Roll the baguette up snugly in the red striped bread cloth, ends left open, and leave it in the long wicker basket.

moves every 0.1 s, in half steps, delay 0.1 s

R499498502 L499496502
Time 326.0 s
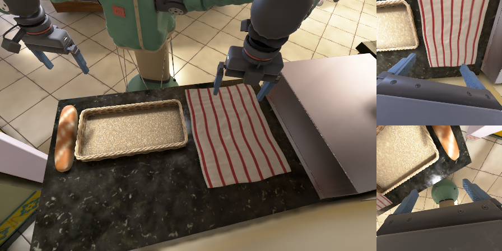C561 R407604353500600500400500509110e289567396 L540587322500600500600500491110e602555430

R498498501 L496500507500504500500
R496502495500498500496 L491506513500510500491
R492506488 L487516525500518500500
R490512480500496500495 L482526537500528500493
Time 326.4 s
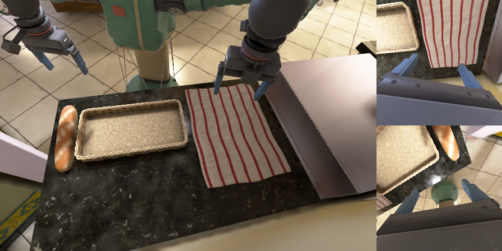C561 R406605351500600500400500508101e289568395 L539590325500600500598500482094e603557431

R487518471500494500500 L476532545500534500500
R485524463500492500495 L475534547500538500493
R481528458499490498500 L473536548500540500500e511520509
R480528456498490499495 L473536548500538500493e511520509
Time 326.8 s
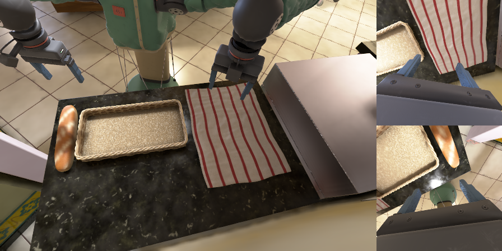C561 R403611343500600501400500502091e289573394 L534598335500600500590500456080e607563435

R480528456498490501500 L473536548500538500500e511520509
R480528454500490500495 L475536549500538500493
R480528454500490500500 L477536547500538500500
R479530452498490501495 L475536547500538500493
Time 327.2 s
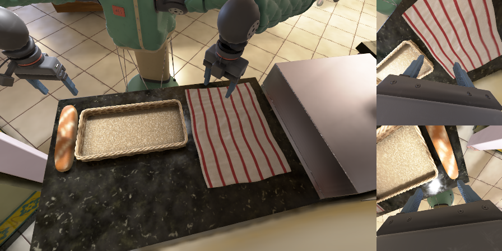C561 R399617333500600500400500495081e289577393 L529606344500600499574499432066e610568439

R480530454498490501500 L473538548500538500500
R482528455500492500492e511518488 L473536548500538500493
R483528457500490500500 L475536547502538499500
R483526457498486501500 L475536549502540499493e506514506
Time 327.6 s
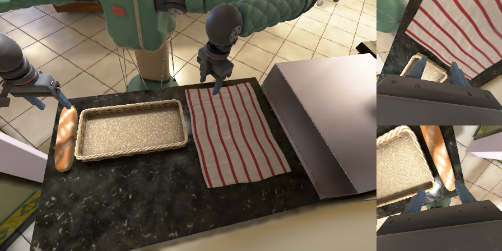C561 R396623324500600501401500489073e290581392 L524614353501600500555499417059e613573442

R484530461498486501500 L475536547501538502500e507514508
R485536465499488498500 L473536548501538502493
R487542471499490498500 L475536547500538500500
R487548477500492500497 L473536550500538500493
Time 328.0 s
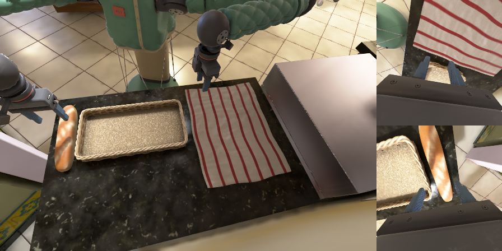C561 R393632315500600500402500479073e290586390 L519623364500600500527500404038e615577445

R492546486498494501500 L475536547500538500500
R496538495498496501500 L476534545500536500500
R498526499 L481528539500530500500
R498516501500498500500 L484518530500522500500
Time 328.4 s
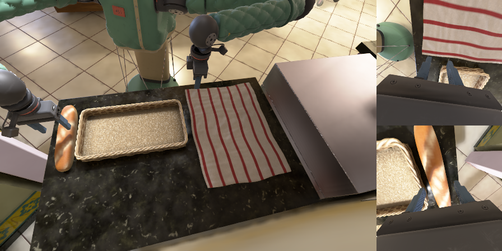C561 R392639314500600500403500476070e290590390 L515630371500600500505500400038e616581446

R499508502 L491508517500514500500
L494502508500506500497
hold
hold
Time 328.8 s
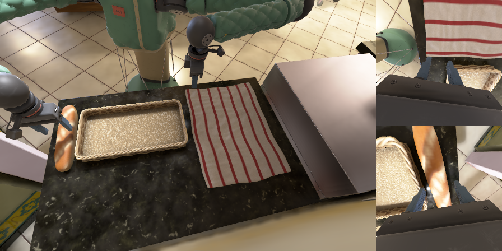C561 R392641314500600500403500476070e290591390 L514631373500600500499500400035e616582447

hold
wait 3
R497496503 L499494502
R497494503 L497494503
L497494503
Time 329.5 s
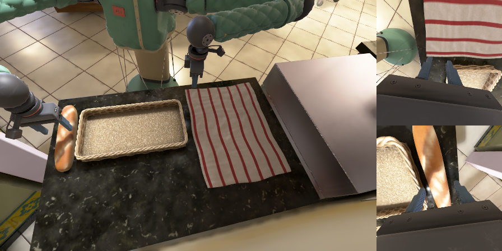C561 R392640314500600500403500476070e290591390 L514631373500600500499500400035e616582447

hold
hold
hold
R499512502
R501528502499498498500
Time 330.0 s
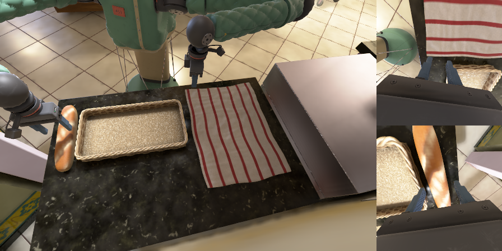C561 R392641314500600500403500476070e290591390 L514631373500600500499500400035e616582447

R502544501
R502550501500498500496e512522490
R503546503
R501534504
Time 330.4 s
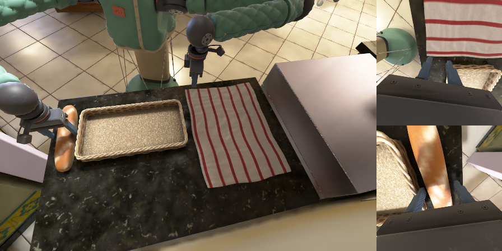C561 R393652314500600500403500474066e291595389 L514631373500600500499500400035e616582447

R499518502
hold
hold
R499496502500500500495
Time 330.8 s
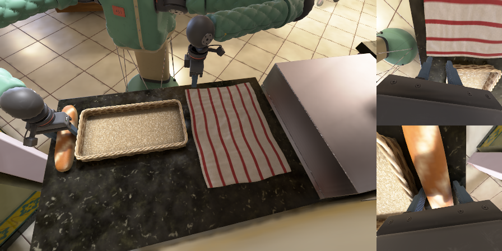C561 R393654314500600500403500474061e290596389 L514631373500600500499500400035e616582447

hold
R499496502500500500495
hold
R499498502500500500495
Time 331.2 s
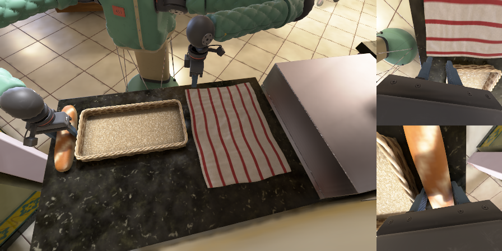C561 R393654314500600500403500474056e291596389 L514631373500600500499500400035e616582447

hold
R498494501
R498480501
R499460502499500498495
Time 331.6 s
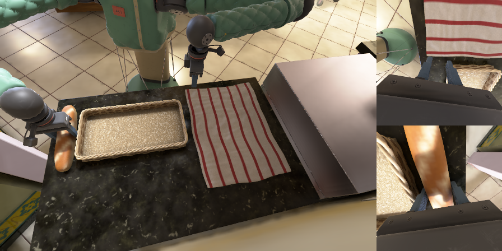C561 R393652314500600500403500474055e291596389 L514631373500600500499500400035e616582447

R499428502
R499408502
R499418502
R499444502
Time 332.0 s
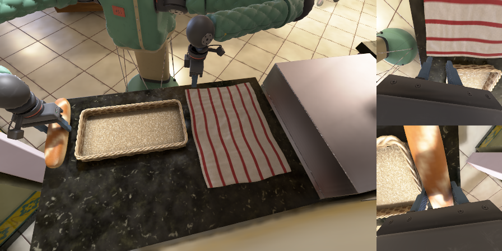C561 R393637314501600500403501474055e291589390 L514631373500600500499500400035e616582447

R498472501500500500505
R498486501
hold
hold
B500503503
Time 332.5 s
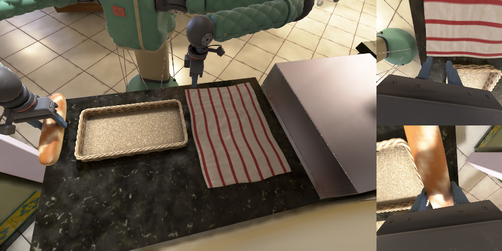C561 R393634314501600500403501474055e291588390 L514631373500600500499500400035e616582447

B501513512
B501526525
B501537537
B500545545
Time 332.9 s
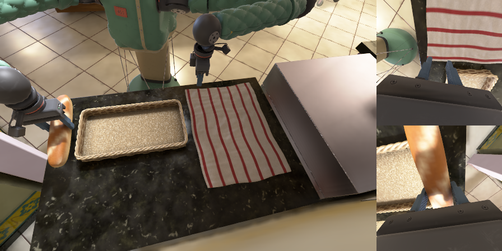C561 R414635311501600500405501468055e309588379 L531630378501600500506500400035e630582458

R505494503499500502500 B501548547
B501547546
R494496502 B501540540
B500531531
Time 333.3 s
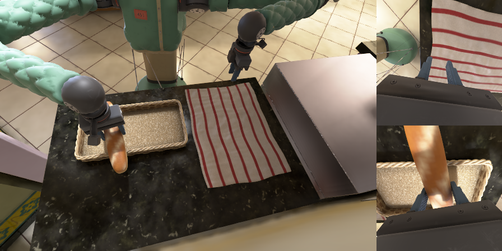C561 R460634309500600500410500456055e345588364 L567631390500600500518500402035e653582482

B500517517
hold
hold
hold
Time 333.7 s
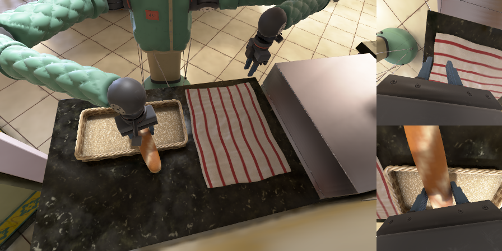C561 R469634310500600500411500454055e353588361 L574630394500600500521500402035e658581487

hold
hold
hold
hold
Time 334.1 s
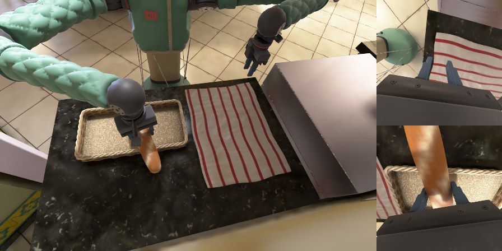C561 R470634310500600500411500454055e354588361 L575631394500600500521500402035e658582489

hold
hold
hold
R508496506500506500500
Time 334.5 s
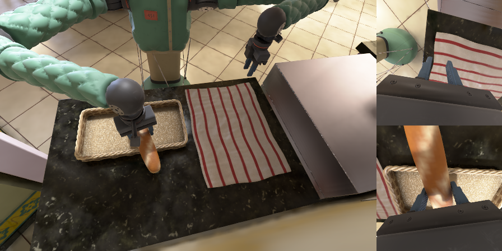C561 R469634309500600500411500454055e354588361 L574631394500600500521500402035e658582488

R518496511500512500500
R535496519500522500500
R547496523500530500500
R557494529500536500500
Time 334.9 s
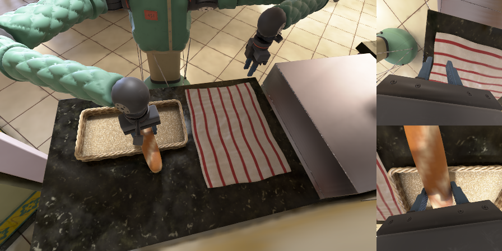C561 R475634312500600500407500464055e359587359 L574631394500600500521500402035e658582488

R557494529500536500500
R559494530499538498500
R559496528499538498500
R559496528500536500500e560492486
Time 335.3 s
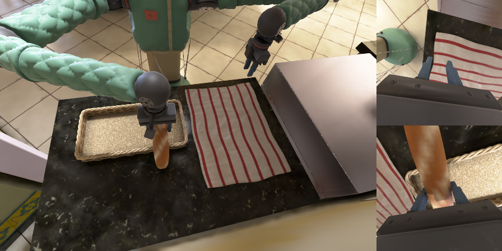C561 R487634317500600500400500491055e368586356 L574631394500600500521500402035e658582488

R559496528500536500500
R561494529499538498500
R559494528499538498500
R557494529500538500500
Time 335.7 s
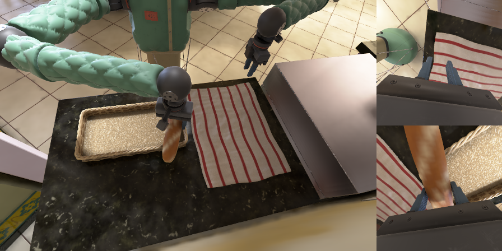C561 R502634323500600500402500521055e379584354 L574631394500600500521500402035e658582488

R557496529500538500500
R559496530499538498500
R559496530499536498500
R561494529500538500500
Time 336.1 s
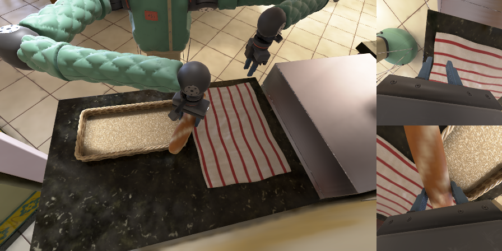C561 R514634329500600500412501547055e390582352 L574631394500600500521500402035e658582488

R561494529500538500500
R559496530500538500500
R557496529499538498500e566492499
R557494529499536498500
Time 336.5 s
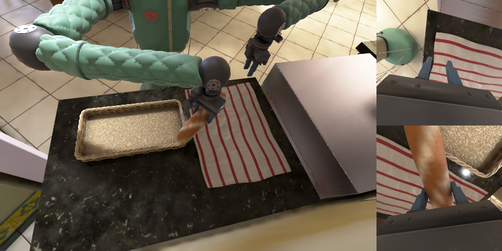C561 R526634334500600500426500567055e402580352 L574631394500600500521500402035e658582488

R559492530499536498500
R559496530500538500500
R556494527500538500500
R542496521500538500500
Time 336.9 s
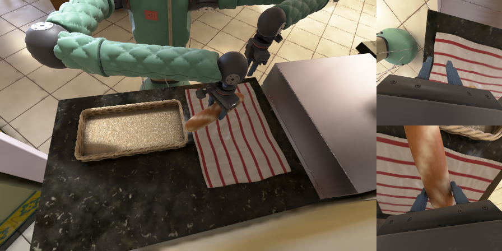C561 R540633340500600500450500586055e414578352 L574631394500600500521500402035e658582488

R526496515499538498500
R516496510499536498500
R518500511500534500500
R539520519500522500500
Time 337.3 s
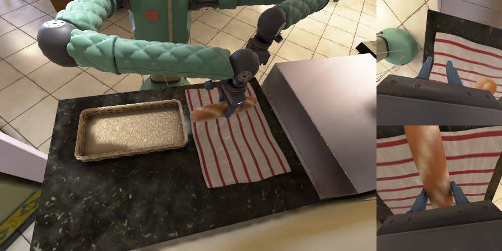C561 R545633342500600500472500596055e419577353 L574631394500600500521500402035e658581488

R557544529500508500500
R547568523
R522576512
R504566505
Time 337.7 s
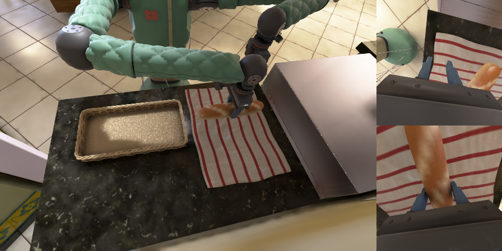C561 R555644346500600500478500598055e428583353 L575631394500600500521500402035e658581487

R496542501
R496518501
R499506502500500500519
R499500502
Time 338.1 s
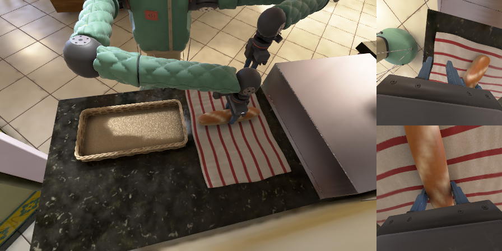C561 R554653346500600500478500598055e428587353 L574631394500600500521500402035e658581488

R499500502
hold
hold
hold
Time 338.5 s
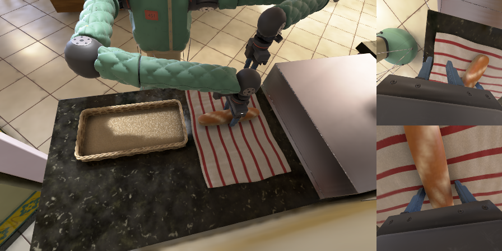C561 R555653347500600500478500598074e428587353 L574631394500600500521500402035e658581488

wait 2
R498480501 L498500501
R499462502 L496504501
R495440504 L496512501
R488432510500500500494 L496520501
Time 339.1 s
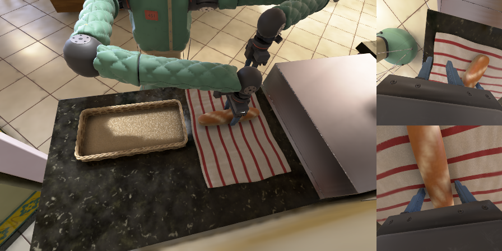C561 R555649347500600500478500598074e428584353 L574632394500600500521500402035e658582487

R472446525e482472501 L498532499
R453478544500500500488 L497538497
R433502560 L494544495
R422514568500500500491 L494542495
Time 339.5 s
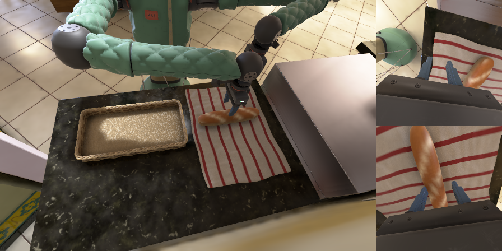C561 R548641353500600500478500598059e419579353 L574639393500600500521500402035e658583486

R418518573 L495538497
R418518575500502500491 L498534499
R420518574 L498530501
R422520572502500499495 L498530501
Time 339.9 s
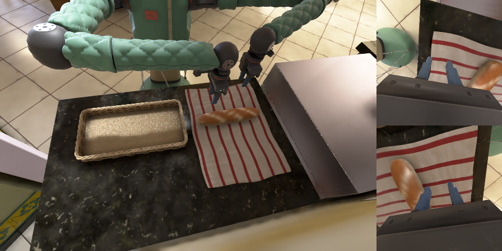C561 R532645368500600499479501598041e405579352 L573648392500600500521500402035e658585485

R435524560 L498526501
R448532547 L499524502
R471536528501500502500e489518497 L498516501
R489534512 L498510501
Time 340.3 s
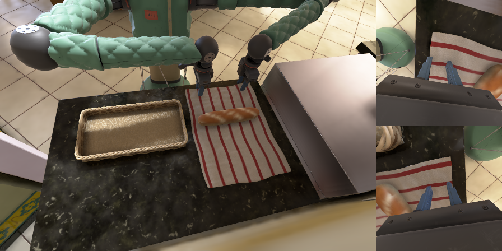C561 R519651379501600500479501598036e397582352 L574654392500600500521500402035e659587484

R497520505
hold
hold
hold
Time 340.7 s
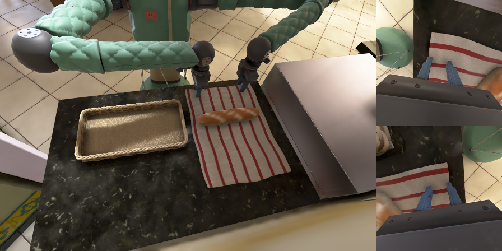C561 R519655380500600500479500598036e397583351 L573655392500600500521500402035e658587484

hold
R498500501 L498500507
R498504501 L497502509
R498504501 L496504507
R498504501 L497504503
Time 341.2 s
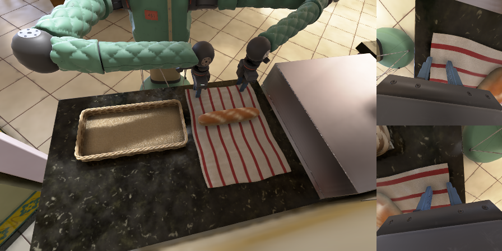C561 R519656380500600500479500598036e397584351 L573656393500600500521500402035e659588485

R498506501 L499504502
L499506502
hold
hold
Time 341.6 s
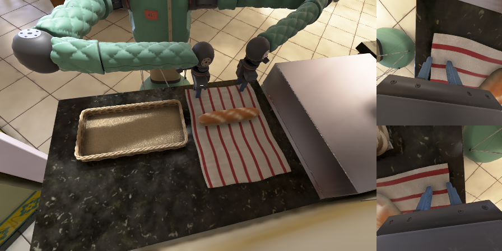C561 R519656380500600500479500598036e397584351 L573656393500600500521500402035e659588485

R498504501500500500490 L498506501500500500490
R499504498500500500490 L499506498500500500490
R499504496500500500490 L499506498500498500490
R499504498498500501490 L499506496500498500490
R499504498498500499490 L499506496500500500490
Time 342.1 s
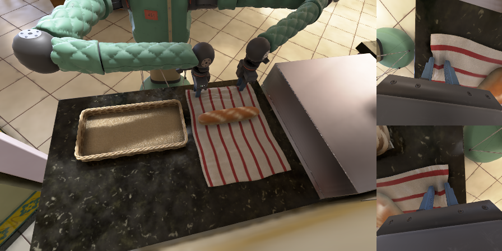C561 R519656379500600501479499598023e398584351 L573656393500600500522500402025e659588484

R499504498499500498492 L501506496500500500490
R498504499500500500492 L499506498500500500490
R498504499500500500495 L500506500500500500492
L501506502498500499493
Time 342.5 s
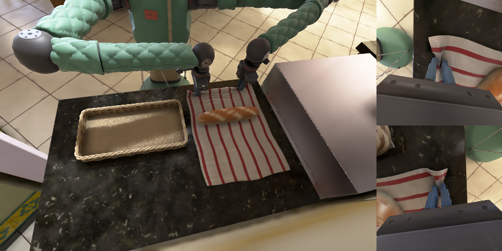C561 R519656379500600500479500598007e397584351 L573656392500600500522501402007e658587484

hold
L498506501500500500500
hold
hold
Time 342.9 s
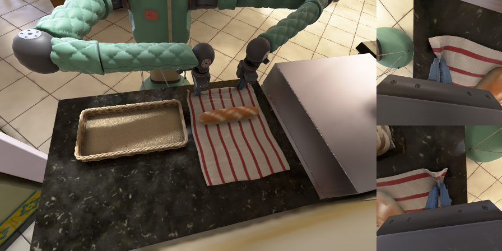C561 R519656379500600500479500598007e397585351 L573656392500600500522500402005e658587484

hold
R499494496 L501492496
R500478487 L504476486
R504450474498500501500 L506446471500500500495
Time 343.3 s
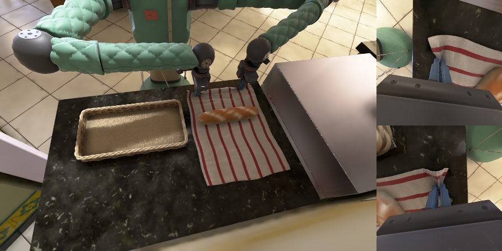C561 R520655377500600500479500598007e397584351 L574654391500600500522500402003e658587483

R505428463 L507422460e491464471
R510424449 L510416445499500498500e487456458
R514430435 L513426431e484456448
R517444419 L518442415e481458439
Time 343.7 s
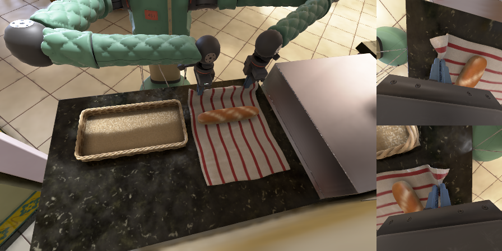C561 R522639364500600500479500598007e397577353 L577637377500600500522500402002e656579476

R518460415 L520458408e478460434
R521476410 L521476404e477468430
R520492408 L520492402e475478426
R520510406 L522512401e472484421
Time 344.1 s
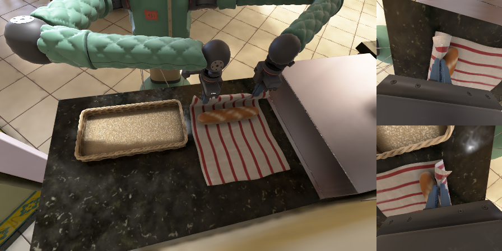C561 R526635348500600500479500598007e400576353 L581634359500600501522501402002e651572463

R518526409 L520530406e472492423
R515544424 L517550424e478506434
R512554442 L511562447e484516446
R505548467 L506558473e491520465
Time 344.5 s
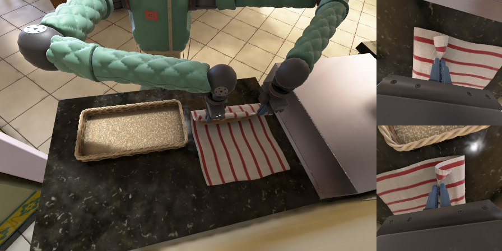C561 R530643331500600500479500598007e405582351 L584643342500600501522501402002e647571451

R502534487498498499513 L501540491498500501518e496516478
R500516494 L499518498
R500504494 L498504494
hold
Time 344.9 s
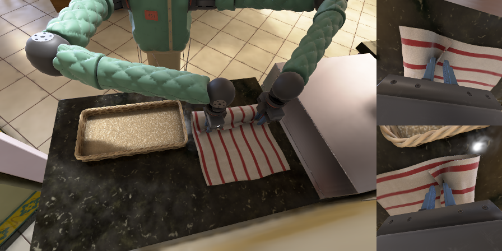C561 R530648328500600499478501598020e406585351 L585649340500600500522500402020e647573449

L499498498
hold
hold
hold
hold
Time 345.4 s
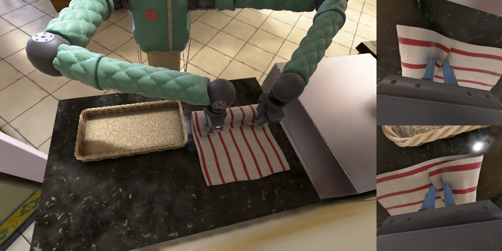C561 R530648328500600499478501598020e406585351 L585649340500600500522500402020e647573449

R498478501 L499480502
R499462498 L499464498
R503456482 L501454483
R507464462500502500505 L505462461499500498505
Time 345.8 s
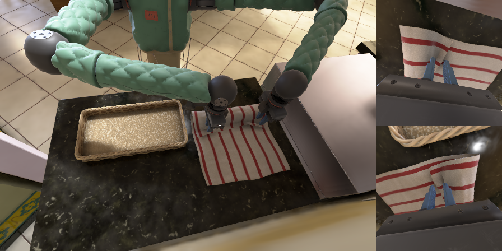C561 R531642325500600499478501598020e406582351 L585643337500600500522500402020e646572449

R514484429 L514482429e469488438
R518508407501500502509 L520506406500500500509e459494420
R520520394 L524516394e454504411
R523520391500500500504 L526516392500500500504e449510407
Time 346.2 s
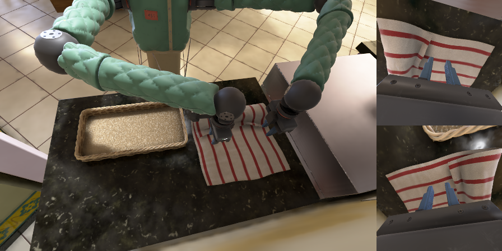C561 R535644306499600501479499598033e415584352 L590644318500600501522501402033e639570436

R523516391 L525514390498500499500e444514404
R520516396499500498503 L522514395498500499503e442522407
R517522411498500499500 L519520411e445526414
R514528431 L514526431
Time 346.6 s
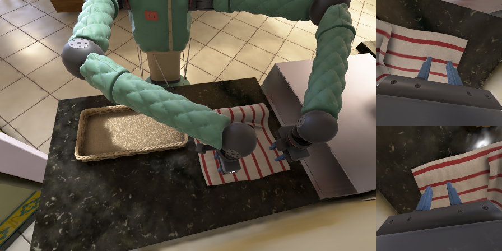C561 R540649285500600501479499598036e430589353 L595649297500600501522501402036e629572420

R508534458 L509532460
R501534483 L504532484
R497522497 L499518498
L496504501
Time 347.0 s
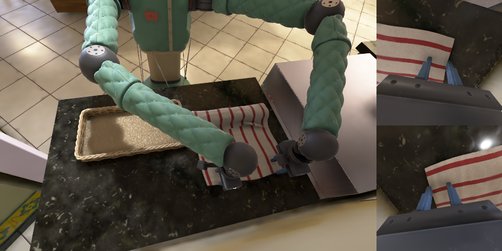C561 R540655281500600500479499598036e435593354 L596655293500600500522500402036e626575415

R499496502
hold
hold
hold
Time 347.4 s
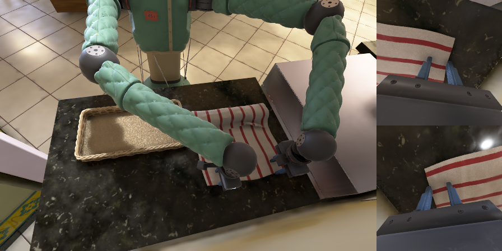C561 R541655281500600500479500598036e435593354 L595655293500600500522500402036e626575415

R497498503 L497498503
R497502503 L496500507
R497504503 L497504509
R499506502 L498504507
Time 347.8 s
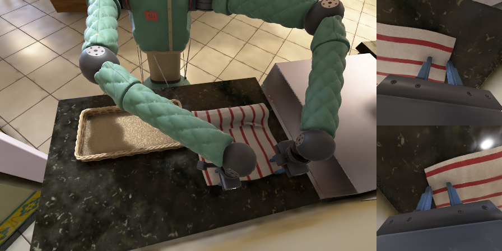C561 R540656281500600500479500598036e435594354 L595655294500600500522500402036e627576416

R499504502 L499504502
R498506501 L499506502
hold
hold
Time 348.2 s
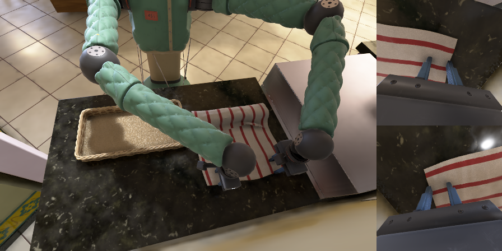C561 R540656281500600500479500598036e436594354 L595656294500600500522499402036e627576416

hold
R497506503500500500490 L499506502500500500490
R497506505500500500490 L497506505500500500490
R498506507502500499490 L497506505502500499490
R498506507502500499490 L497506505502500499490
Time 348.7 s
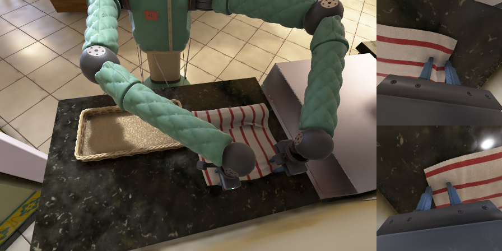C561 R540656281500600500479500598026e435594354 L595656294500600499522499402026e627576416

R496506507500500500490 L498506507500500500490
R496506507500500500490 L499506509500500500491
R496506507501500502490 L498506507502500499492
R497506503502500501492
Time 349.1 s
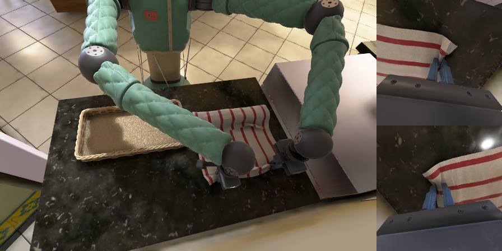C561 R540656282500600500479500598016e435594353 L595656295500600500522499402009e627576416

R497506503502500499492
R497506503500500500492 L499506502500500500500
R497508503500500500500
R499506502500500500495
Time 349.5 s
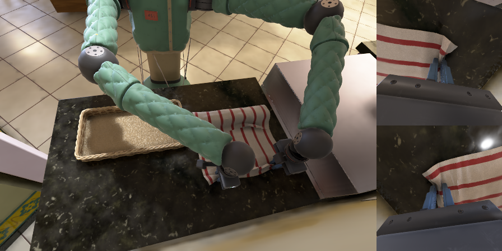C561 R540656282500600500479500598009e435594353 L595656295500600499522499402009e627576416

hold
hold
hold
R497490509 L497490509
R495470516 L495470518
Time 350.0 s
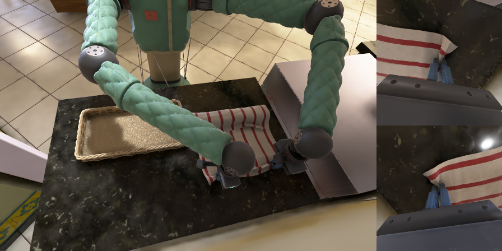C561 R540655283500600500479500598007e434594353 L595655296500600500522500402009e628576417

R492436528502498499500 L492436530e503480510
R487404540 L489406539e505466517
R485390553 L486392550500500500500e510466526
R483396560 L485398559e513472528
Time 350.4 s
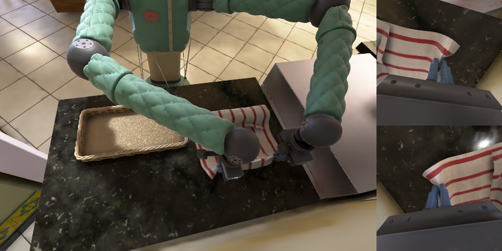C561 R539639290500600500478500598007e427584353 L593640303500600499521499402009e631569424

R483412568 L485412567e517478537
R482418577 L481420575e519478540
R478430586 L479430584e523484547
R475436596 L476436593e526490551
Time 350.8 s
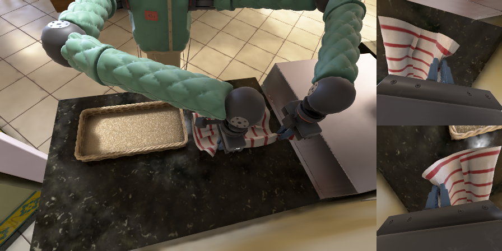C561 R535621308500600500478500598007e417574353 L589622320500600499522499402009e637563436

R475450604 L474450600e530500556
R474462606 L474462606e528502556
R472478609 L474478608502500501500e528508558
R473492611 L472490609
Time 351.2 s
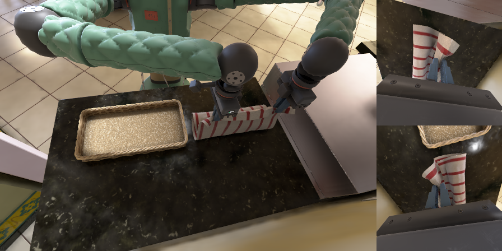C561 R529614330500600500478500598007e406568354 L585615342500600500522500402009e644562452

R473510611 L472508609
R474522613 L472520609e531534560
R473536604 L475536604e528536556
R475552602 L476550599e524538551
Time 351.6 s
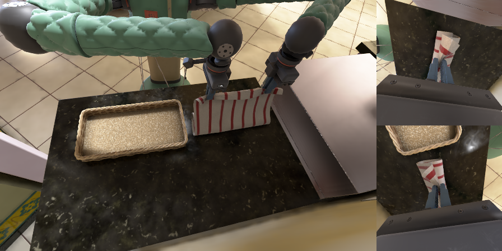C561 R525620352500600500478500598007e399568354 L580621364500600500522500402009e651568466

R477568589 L479566588e522544545
R480580579 L480578577e517542537
R485588561 L483586562
R489590545 L488588543
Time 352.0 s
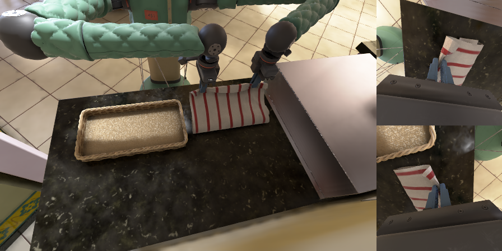C561 R522634366500600500478500598007e396575353 L577635377500600500522500402009e655577475

R492588528e510548491 L493588525
R495582512 L497578511
R497562503 L499558502
R498546501500500500513 L498544501500500500511
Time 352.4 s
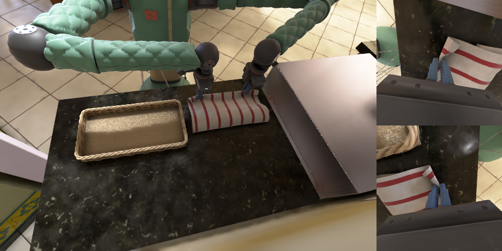C561 R521652369500600501478499598007e396583351 L576652380500600501522501402009e657583476

R499522502 L498522501
R497506505 L497504505
L497496505
hold
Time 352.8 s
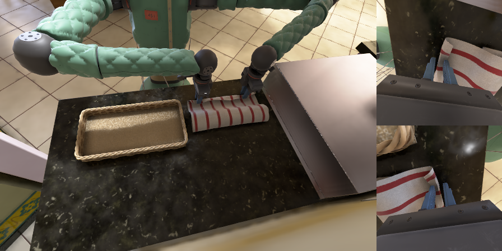C561 R521655369500600501478499598020e397585351 L576655381500600500522500402020e657584476

hold
hold
hold
L499496502
hold
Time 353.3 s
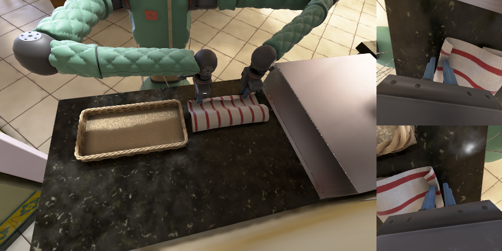C561 R521655369500600501478499598020e397585351 L576655381500600501522501402020e657584476

hold
hold
R499484502500500500503 L498490501
R499468502500500500507 L498480501500500500505e495488491
R502444499 L497462503
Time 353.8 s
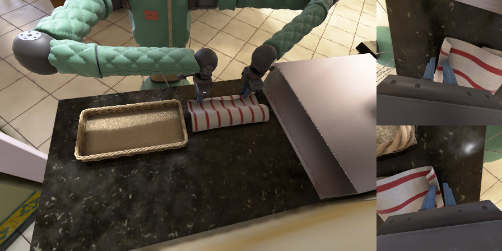C561 R521651369500600501478499598027e397584351 L576653380500600501521501402025e657583476

R506430494499500498521 L499448502500500500509
R526438482 L506436505
R544458468500500500515 L513430509
R566478455 L527432513
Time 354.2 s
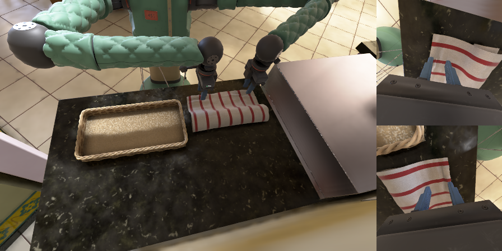C561 R526641365500600501478499598057e401579352 L578642381500600500522500402030e657582479

R576490448498500501514e578502501 L537438518e505502532
R577496445e582506502 L544444522e505506538
R577494445498500499513e583510504 L544446522
R575496446e583514506 L542452521
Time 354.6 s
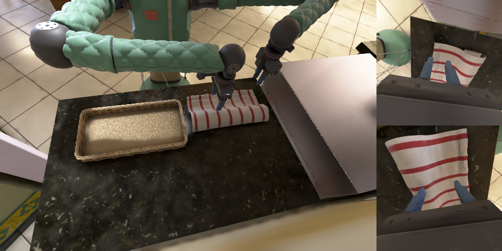C561 R544640352500600501478499598085e416579352 L588629385499600500521501402030e658584488

R570496449498500499505 L536458516
R553496461 L525468513
R533496477 L513480509
R513496488 L504488505
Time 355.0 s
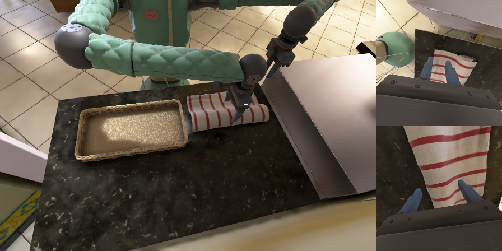C561 R554639345500600500478500598090e427579354 L593624387499600501521501402030e659586492

hold
hold
hold
R499512504 L499498502
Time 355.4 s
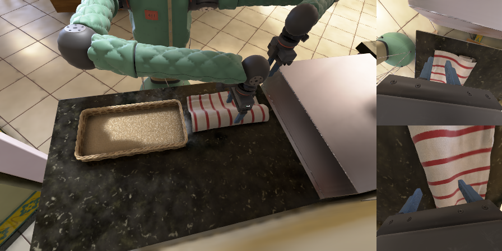C561 R555639345500600500478500598090e428579354 L593624387500600501521501402030e659586493

R500530506500502500494
R497546505
R497550503
R497548503501500498494
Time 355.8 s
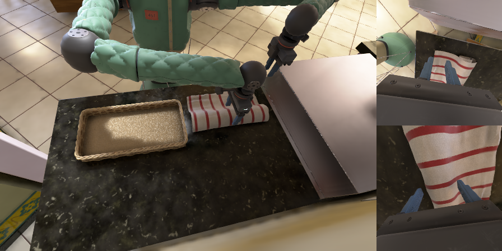C561 R555648345500600500479500598084e428584353 L593624388500600501522501402030e659586493

R499536502
R498518501500500500497
R499504502
hold
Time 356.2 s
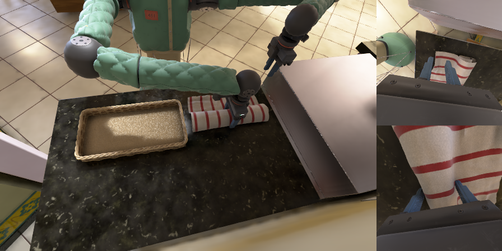C561 R555653345500600500479500598076e428587353 L593624388500600501521501402030e659586493

R496498501500500500494
hold
R498496501499500498494
hold
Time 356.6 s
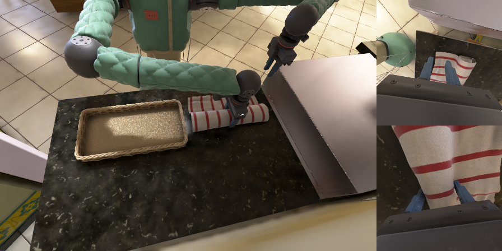C561 R555653345501600500479500598064e428587353 L593624387500600501521501402030e659586493

R499496502500500500494
hold
R499498502500500500494
hold
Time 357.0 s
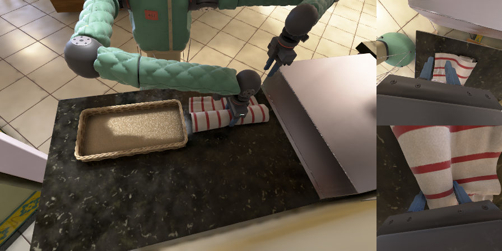C561 R555653345500600500479500598062e428587353 L593624388500600501521501402030e659586493

hold
R498482501
R498462501
R498430501
R497404503
R494388502
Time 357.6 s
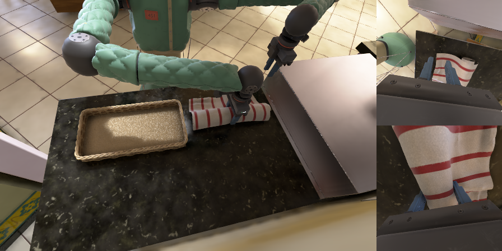C561 R555644345500600500479500598062e428581354 L593624387500600501521501402030e659586493

R489386499
R474396491
R454406485
R428430476
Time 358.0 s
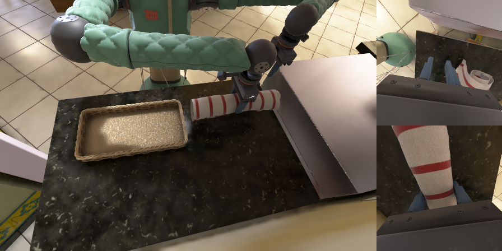C561 R550620343500600500479500598062e423571355 L593624388500600501521501402030e659586493

R409456469
R399478462e421496495
R397490463
R395496463
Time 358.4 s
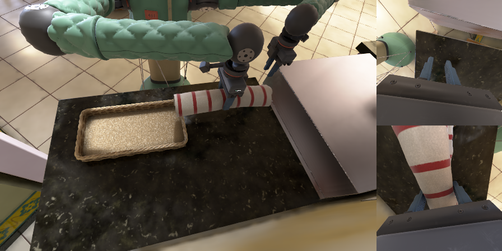C561 R533615337501600500479500598062e404568354 L593624387500600501521501402030e659586493

R397498464
R397498464
R395498463
R392496462
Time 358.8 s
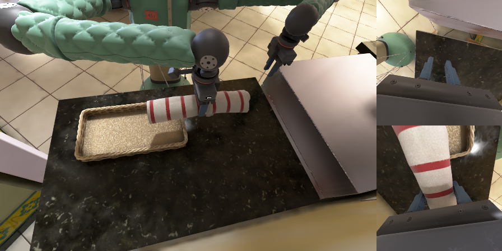C561 R509615328501600500479500598062e385570355 L593624388500600501522501402030e659586493

R397496464
R399496464e429508513
R397496464
R395496463
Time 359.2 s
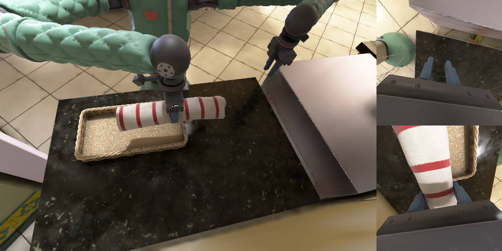C561 R490615322501600500479500598062e367572359 L593624387500600501522501402030e659586493

R395498463
R397500464
R402504465499500502500
R418524471e451518517
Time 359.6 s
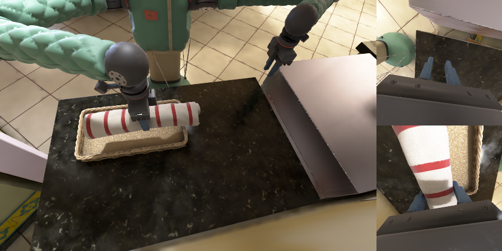C561 R466616313500600500479500598062e351575364 L593624387500600501522501402030e659586493

R439544479
R465548490500500500500
R484540496
R496518501
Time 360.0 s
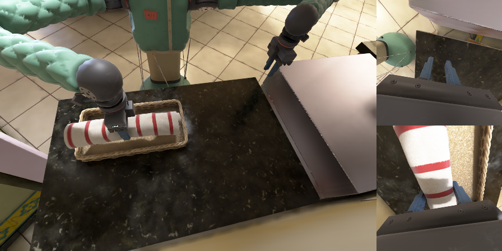C561 R458624310500600500479500598062e345580366 L593624388500600501522501402030e659586493

R498504501
R499496502
hold
hold
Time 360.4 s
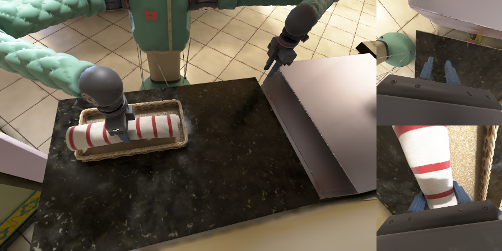C561 R458626310500600500479500598062e345580366 L593624388500600501521501402030e659586493

hold
hold
hold
hold
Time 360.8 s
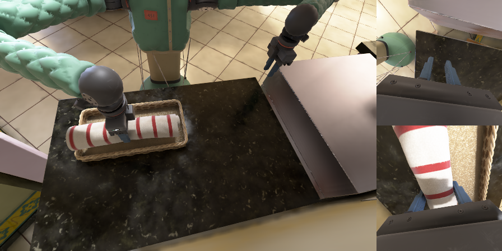C561 R458626310500600500479500598062e345580366 L593624387500600501521501402030e659586493

hold
hold
hold
hold
R497508505
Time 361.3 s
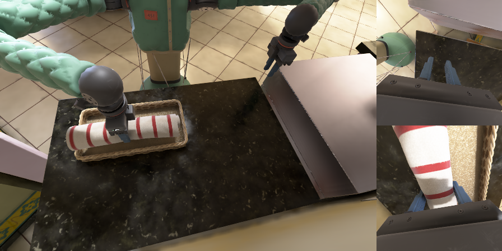C561 R458627310500600500479500598062e345580366 L593624388500600501521501402030e659586493

R496524507
R495546516
R493560525
R490562536
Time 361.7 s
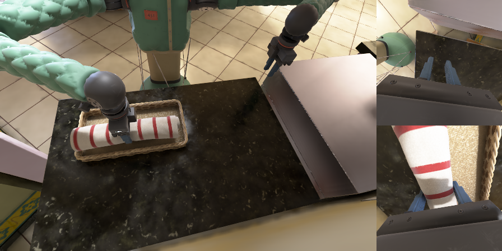C561 R457637313500600500479500598062e343585366 L593624387500600501521501402030e659586493

R488552543e485526505
R488544543e487522504
R491538540e489520503
R491534538e490520503
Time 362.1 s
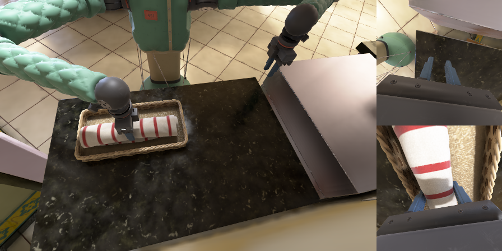C561 R456646321500600500479500598062e338589368 L593623388500600501522501402030e659586493

R489530539e487518506
R490518535
R493510531
R496502520
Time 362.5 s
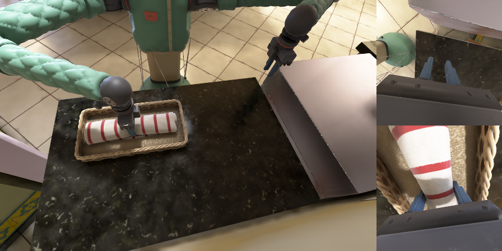C561 R454651329500600500479500598062e335591370 L593623388500600501521501402030e659587493

R495502512500500500522
hold
R497500503
hold
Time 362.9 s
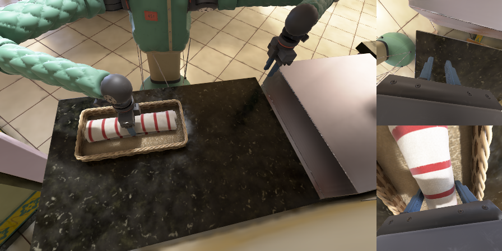C561 R454652329500600500479500598084e334591370 L593624387500600501521501402030e659587493

hold
R499498502
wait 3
R499484502
R499468502
R498440501
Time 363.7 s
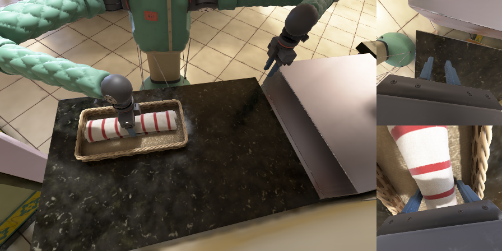C561 R454649330500600500479500598084e334590370 L593624387500600501521501402030e659587493

R497420503
R495406512e501458504
R495408525
R493414544
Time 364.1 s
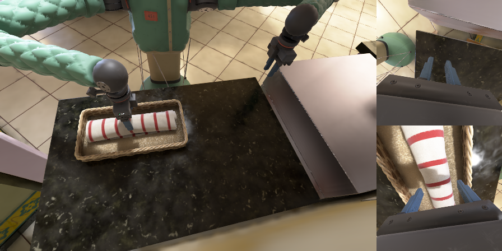C561 R453632332500600499479501598084e333582372 L593623387500600501521501402030e659586493

R490426564
R488432571
R487442567
R490456551502500499500e492482509
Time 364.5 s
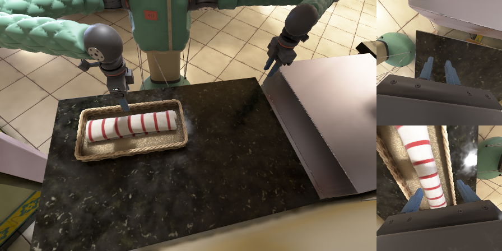C561 R452619343500600499479501598084e330576376 L593624388500600501521501402030e659587493

R493472533e497486505
R496486516
hold
hold
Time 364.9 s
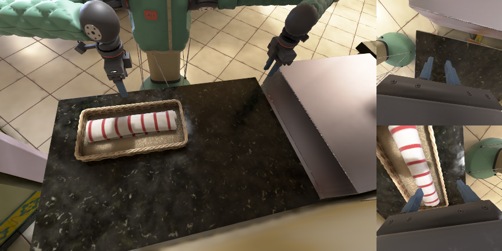C561 R451614349500600500479500598084e329574377 L593624388500600501522501402030e659587493

R499498502
hold
hold
hold
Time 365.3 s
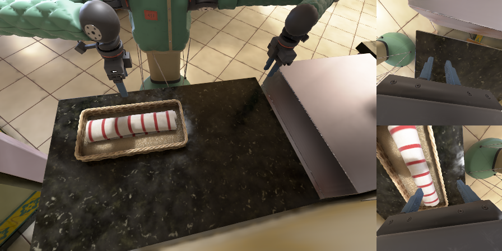C561 R451614349500600500479500598084e329574377 L593624388500600501521501402030e659587493

hold
hold
hold
hold
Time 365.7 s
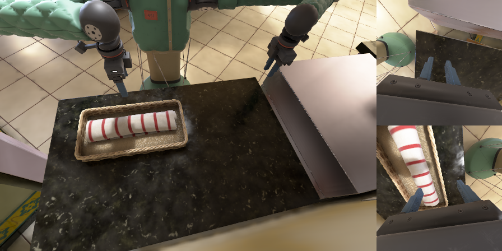C561 R451614349500600500479500598084e329574377 L593624388500600501521501402030e659587493

done
